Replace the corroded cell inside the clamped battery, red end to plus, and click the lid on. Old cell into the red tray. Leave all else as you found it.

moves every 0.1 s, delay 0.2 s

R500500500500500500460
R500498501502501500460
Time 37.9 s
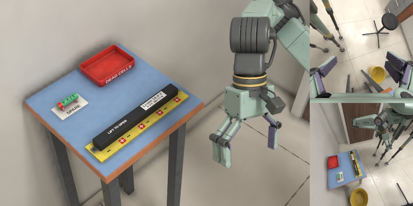C548 R541688380504586450413479456120e572678483

R499494502504503501460
R497490506508506503460
R493488512511509505460
R491489516513511505460
R490492517512512505462
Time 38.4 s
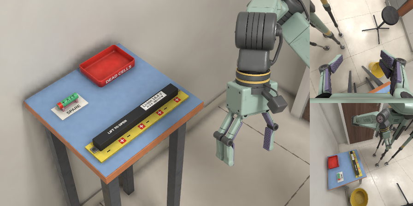C548 R540685382499591458411480460093e573672482

R489493518511513506500
R489494519510512506500
R489496519509511505500
R488497520508512505500
R488497520506512505500
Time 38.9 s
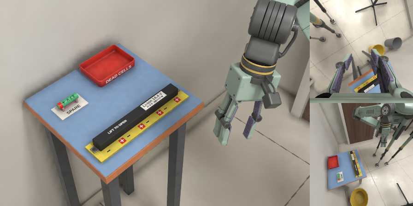C548 R535681392483596479406478476050e581657480

R489498520505511505500
R489499519505511505500e509497503
R488499519504511505500e501505503
R487499520503511505500e500507504
R488499520501511505500e505504504
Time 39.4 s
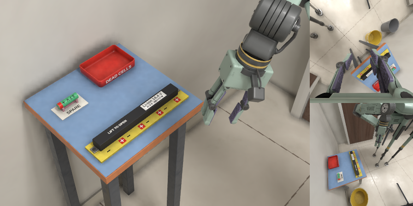C548 R528680404470595495405470495050e587652481

R488499520500511504500
R488500521500510504500
R488501521499510503500
R487501520498510503500
R487500520497510503500
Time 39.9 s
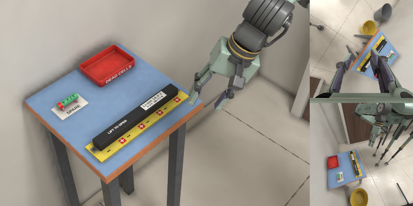C548 R522680414464593502408464512050e590654483

R487500521496510502500
R487502521495509501500
R487502520494509501500
R487502520494509501500
R486502521493509500500
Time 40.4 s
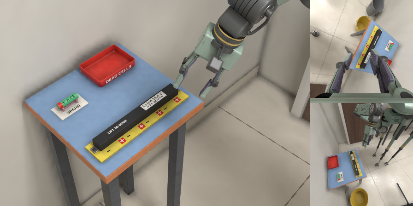C548 R515680425461592501413463531050e595657486

R486503521492509499500
R486504521491509499500
R486504520490508498500
R486505519490508498500
R485506519489508497500
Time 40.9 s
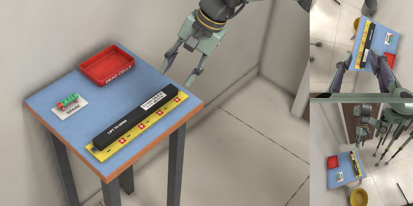C548 R507682436462592494419470551050e597662489

R485507519489508496500e498508502
R485510518488508495500
R485513516487508494500
R487513511489506495500
R492510504492504497500
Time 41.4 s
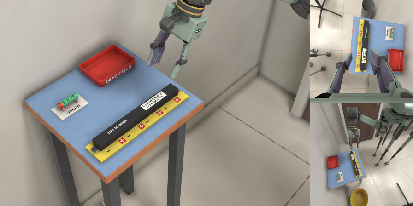C548 R499686446467592479426489567050e595668490

R496507500495503498500
hold
hold
hold
R500502500500500500490
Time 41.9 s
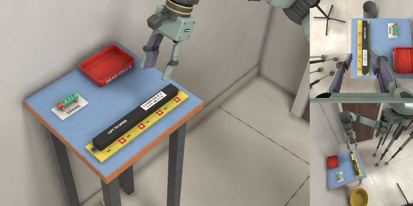C548 R496690448470591471430500572050e592673491

R495512498
R490524497
R485537495
R481545493
R481548492
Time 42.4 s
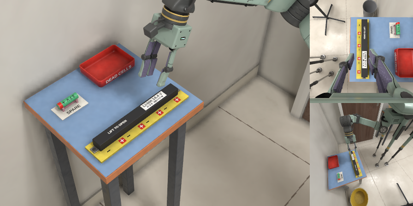C548 R493697447470591471430500572040e591675491

R482547491
R487536492
R492523494
R496513496
R498508498
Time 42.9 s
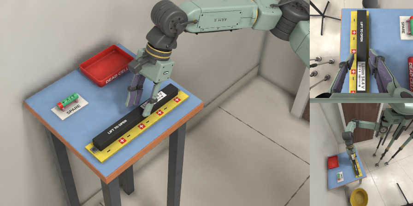C548 R484721442471591471430501571040e585687490

R499504499
hold
hold
R500499500501500500460
hold
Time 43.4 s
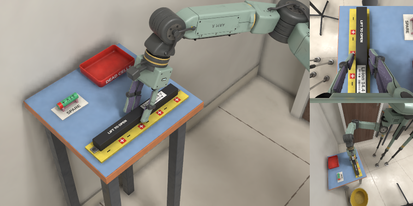C548 R484723442470591471430500572040e584688490

hold
hold
hold
hold
hold
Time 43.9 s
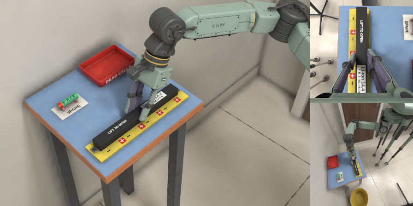C548 R484723442470591472430500572030e584687490

hold
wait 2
R500496500
R500491500
R500483500
R499475501
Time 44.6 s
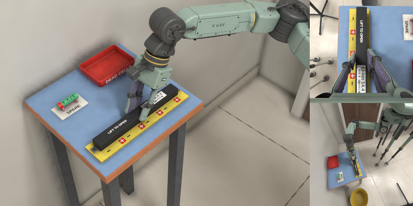C548 R484723442471591472430500572029e584687490

R491485509
R482495518
R479504522
R479511521
R482517518
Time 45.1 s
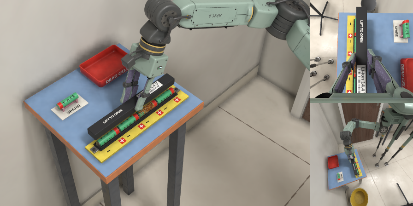C548 R480716446471591471430500571029e581683489

R487520513
R493518507
R498513503
R500508500
R500504500
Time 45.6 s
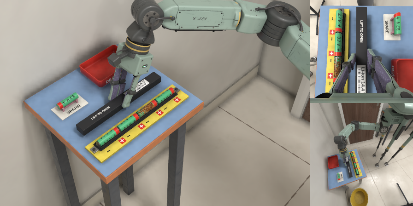C548 R472724454471591471430500572029e577688487

R500502500
hold
hold
R500501500499500500510
R500501500499500500509
hold
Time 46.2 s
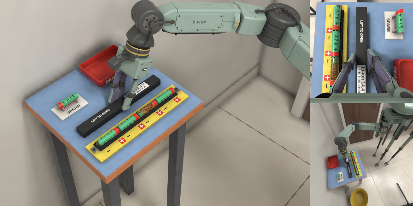C548 R472726454471591472430500572029e577689487

hold
R501498501500500500504
R502494502
R504487504
R506481506
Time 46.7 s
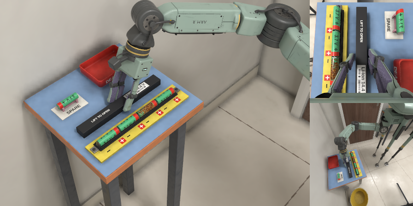C548 R472726454471591471430500572040e577689487

R510479504503500498489
R515480499508500493500
R518484492511500489500
R521489487512500487500
R522494485512500487500
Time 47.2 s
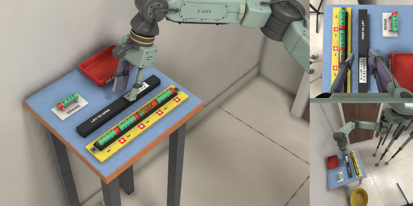C548 R477716455476595478430499572032e577678486

R522498484512500488500
R518501488510500490500
R512504492507500492500
R506505496504500495500
hold
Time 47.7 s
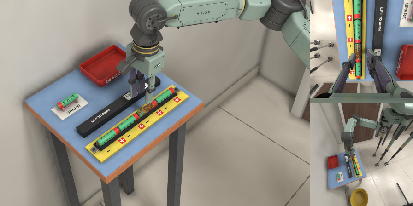C548 R487714448495600497430499572031e573669481

hold
hold
R500509499
R500518499
R500518500
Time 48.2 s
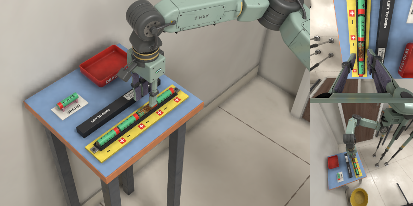C548 R489715447500600500430500572031e572668480

R500514500
R500509500
R500505500
R500502500
hold
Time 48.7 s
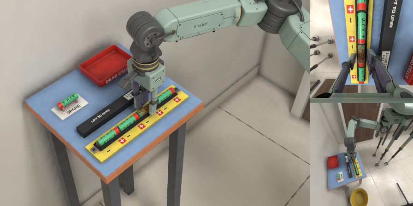C548 R489723447500600500430500572031e572672481

R500500500500500500469
hold
hold
hold
hold
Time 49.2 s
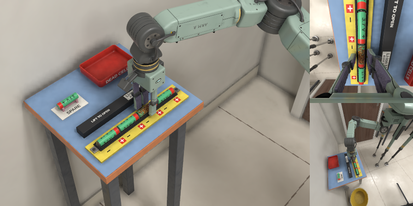C548 R489723447500600500430500572028e572672481

hold
hold
hold
hold
hold
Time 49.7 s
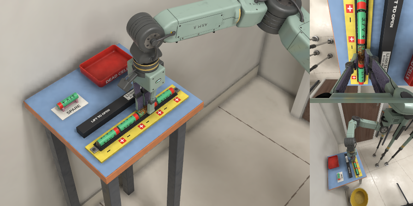C548 R489723447500600500430500572017e572672481

R500496500
R500491500
R500483500
R499477502
R491471514503500504500
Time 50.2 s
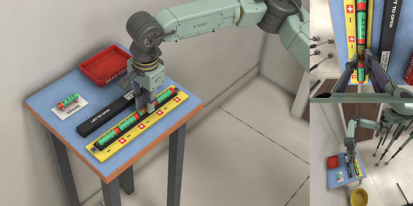C548 R489721447500600500430500572017e572671481

R483474528507500507500
R476485539509500508500
R472494545510500509500
R470499547510500510500
R470500548510500510500
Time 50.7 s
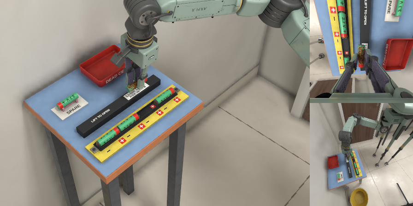C548 R481710460491599510431487571017e572666479

R470504547510500510500
R471508546510500510500
R478510534508500508500
R485510521506500506500
R493507509
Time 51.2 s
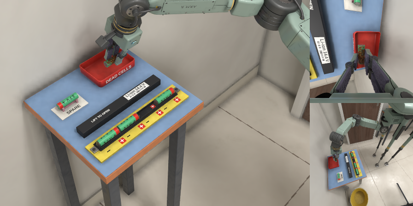C548 R466712485475593526435463567017e570667479

R498504503
hold
hold
R495514503e496511501
R492527507500499500500
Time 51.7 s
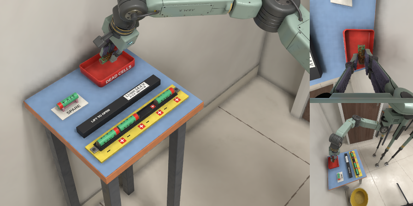C548 R463714488471591530437458565017e570669479

R492527507
R495517506
R497508503
R499505501500500500510
R500502500500500500509
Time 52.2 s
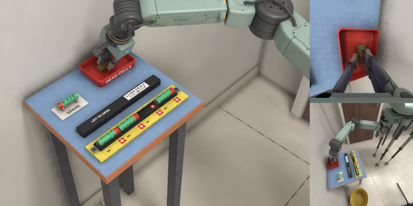C548 R460725491471591529436459565017e568676479

R500500500
hold
hold
hold
hold
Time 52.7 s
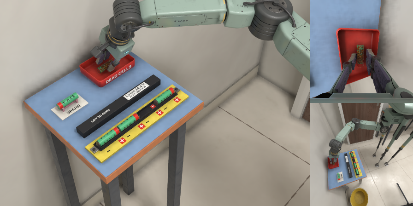C548 R460725491471591529436459565026e567676479

R502495498500500500504
R504488496
R507479494
R507473490499500501500
R498473480495499505500
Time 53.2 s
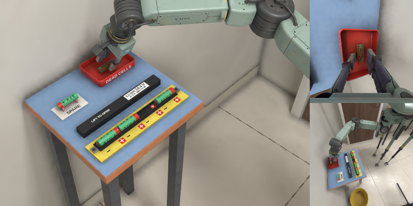C548 R461720490471591529436458565030e569673480

R486479469491497509500
R478488462491497509500
R475495458493498507500
R474499457
R473501457501500499500
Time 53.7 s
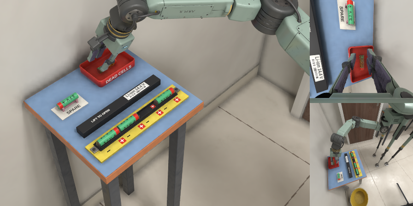C548 R456711476460590518439459567030e569671479

R472505457506502495500
R473507459509503493500
R479509471508503493500
R485510483506502494500
R493507495504501496500
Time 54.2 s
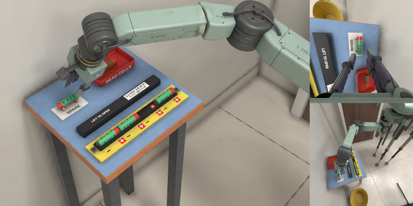C548 R441713453466590526437458566030e551670462

hold
hold
hold
R496511503
R493521506
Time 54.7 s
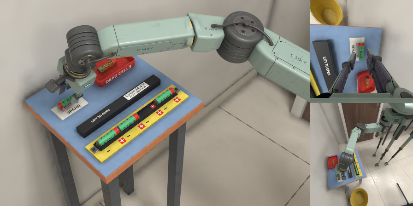C548 R438716451471591530436458565030e544671453

R493522507
R495514505
R498508502
R499505501
R499502501
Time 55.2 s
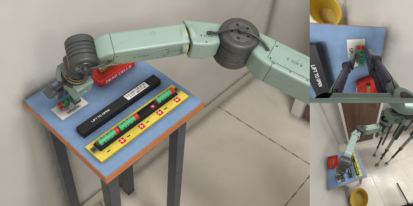C548 R436724454471591530436458565030e542675452

hold
hold
R500500500500500500470
hold
hold
hold
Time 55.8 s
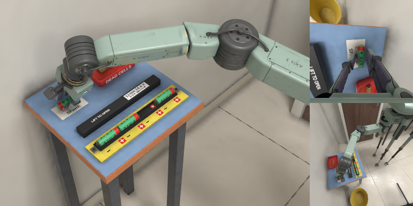C548 R435725454471591530436458565029e542676452

hold
R500500500
hold
hold
hold
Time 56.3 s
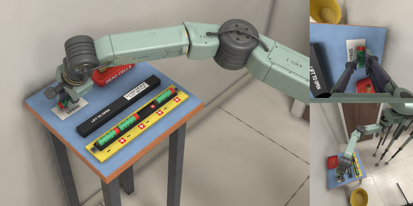C548 R435725454471591530436458565017e542676452

hold
R500496500
R500491500
R500484500
R501480500499502501500
R506480499494512507500
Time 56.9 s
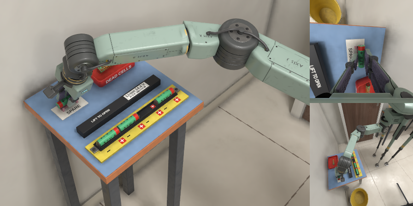C548 R435723454471591530436458565017e542675452

R512483499488523513500
R519487499483530515500
R524491498480533515500
R526493497479535513500e527504532
R527495497478535511500e525506528
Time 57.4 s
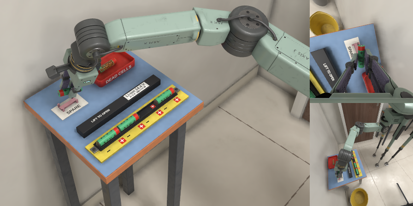C548 R440714453464590526465462586017e549671460

R527497497478536509500
R526498497478536507500
R527499496478537505500
R527500497479536504500
R527500497480537502500
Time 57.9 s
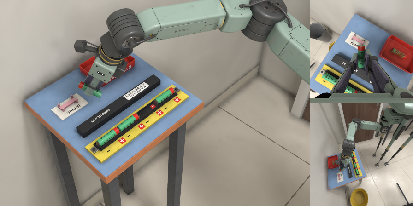C548 R455711452459590516533498594017e562672474

R526500497480537500500
R526501496481538498500
R525502497482538496500
R524503497483538494500
R525504496484540492500
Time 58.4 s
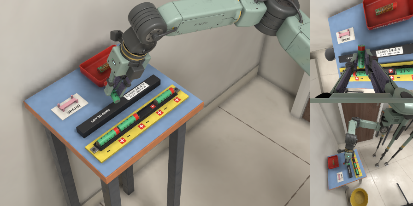C548 R469711450464593509584528546017e571673481

R526504496487540491500
R525505497489541489500
R523508497490541487500
R520511497492539487500e494501497
R514510498496530489500
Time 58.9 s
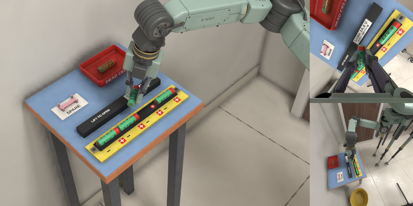C548 R483713448482598503594518471017e574672482

R507509499498521492500e495494495
R502506499500511496500
R500501500500503499500
hold
hold
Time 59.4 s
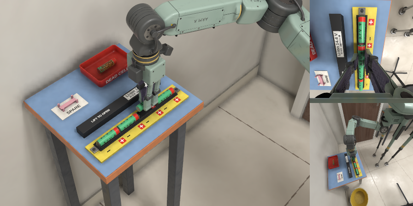C548 R489718447500600500570500429017e572670481

R500504500
R500509499
R500512500
R500511500
R500510500
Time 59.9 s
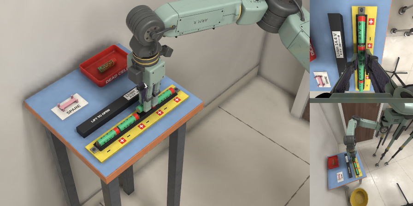C548 R489719447500600500570500429017e572671481

R500510500
R500512500
R500513500
R500510500
hold
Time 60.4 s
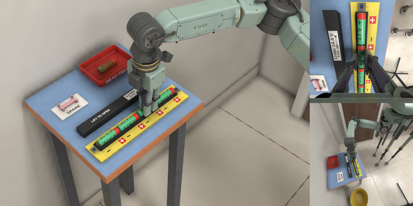C548 R489724447499600500570500429017e572673482

hold
R500505500
R500500500
R500499500
hold
hold
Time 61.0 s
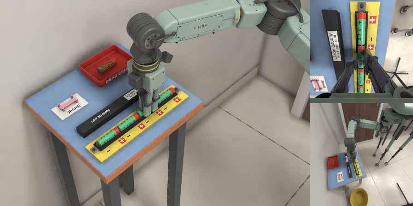C548 R489724447500600500570500429017e572673482

R500499500500500500510
R500499500500500500509
hold
hold
R500498500501500500506
R500494500
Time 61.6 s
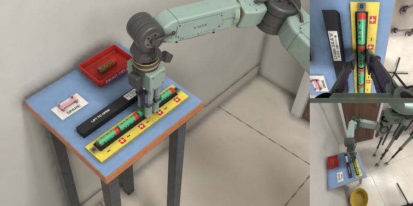C548 R489723447500600500570500429026e572673482

R500488500500500500500
R500482500
R497480503497500502512
R492482507493500506500
R487487513490500510500
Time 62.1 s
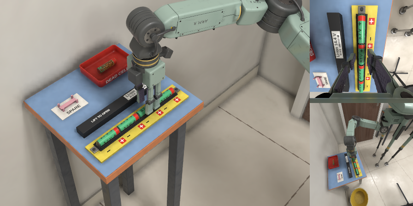C548 R489717447499600500570500429033e572670481

R483493516488500512500
R480497517488500512500
R479501517488500512500
R481504514490500511500
R487506509492500508500
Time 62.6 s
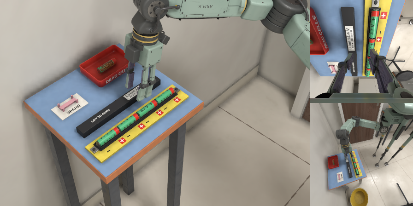C548 R480712454481596480570500429044e578678486

R494505503496500505500
hold
hold
R500500500
hold
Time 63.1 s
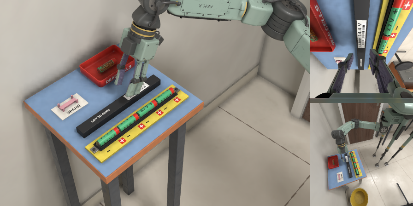C548 R476714458471591471570500429044e580683488

R497507497499500500496
R493519493
R491525491e493516498
R492523492
R495517494
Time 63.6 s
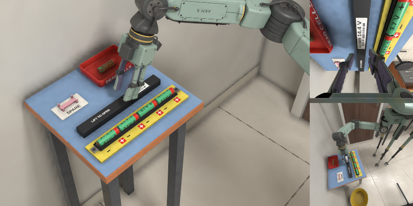C548 R474719456471591470570500429040e579685488

R497511497
R498506498
hold
hold
R500500500500500500460
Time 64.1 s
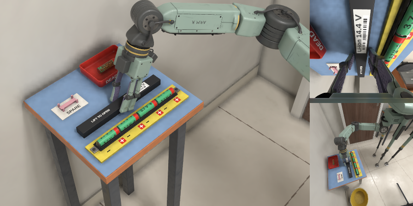C548 R471726454471591470570499429040e576690487

hold
hold
hold
hold
hold
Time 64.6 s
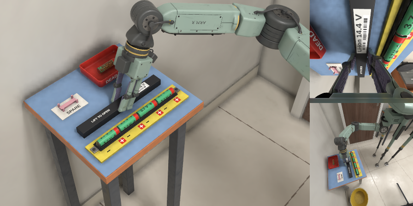C548 R471726454471591470570499429030e576690487

hold
hold
R500494500
R501487500
R504480496
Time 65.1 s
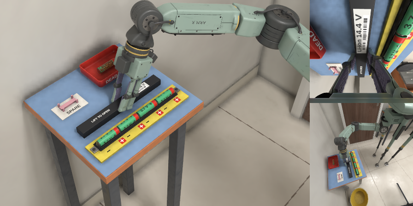C548 R471726454471591470570499429029e576690487

R507478492
R513480487
R518486483
R521493480500500500500
R521499479
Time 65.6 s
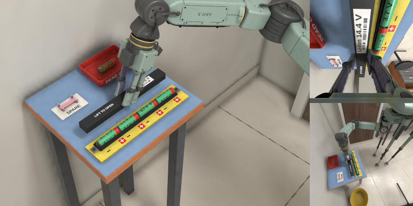C548 R477716448470591471570500429029e579684488

R515504485
R508507492
R503506497
hold
hold
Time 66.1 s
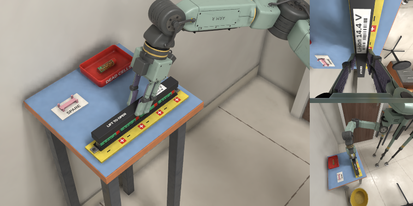C548 R483717442470591471570500429029e584684490

R500503500
R500507500
R500510500
R500511500
R500511500
R500511500
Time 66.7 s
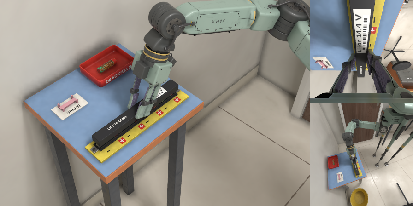C548 R483720442471591471570500429029e584686490

R500511500
R500513500e501511501
R500514500e501511501
Re499507500
hold
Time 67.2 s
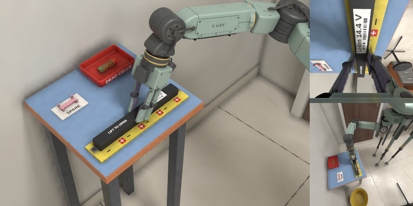C548 R483723442470591470570500429029e584688490

hold
R500506500
R500500500
R500498500
hold
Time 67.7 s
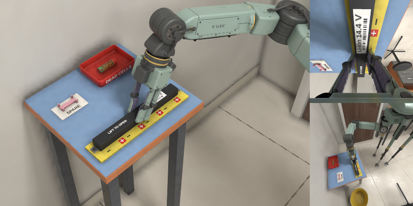C548 R483723442470591470570500429029e584689490

hold
R500498500500500499510
R500498500500500499509
hold
hold
R501499501501500500512
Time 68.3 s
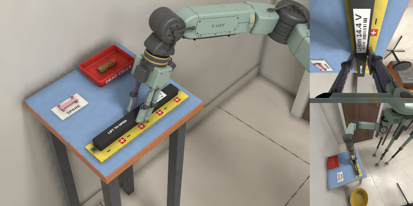C548 R483722442470591470570500429038e584688490

R502494502
R505486504
R507479507
R509473509500500500527
R509468510
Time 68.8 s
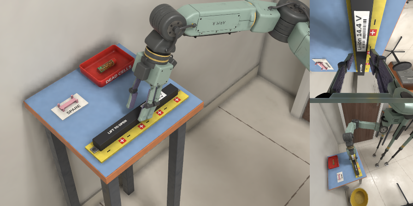C548 R484720442470591471570500429048e585687490

R509465509
R509465509
R508470508
R505478506
R503487503
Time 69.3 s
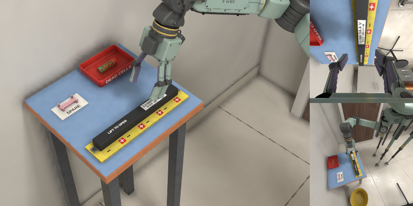C548 R489703447470591471570500429076e588678491

hold
hold
hold
hold
hold
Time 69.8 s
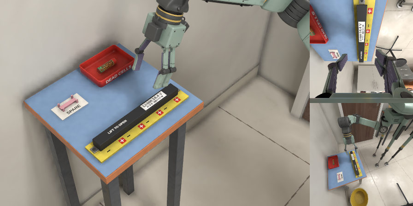C548 R491696449470591471570500429075e589675490

hold
hold
hold
hold
hold
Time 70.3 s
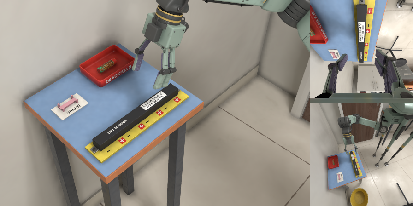C548 R491696449470591471570500429075e589675490

hold
hold
hold
hold
hold
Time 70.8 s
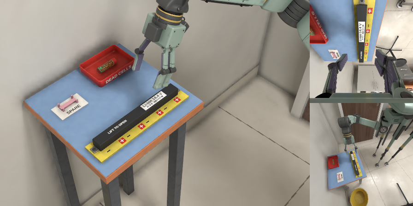C548 R491696449470591471570500429075e589675490

done
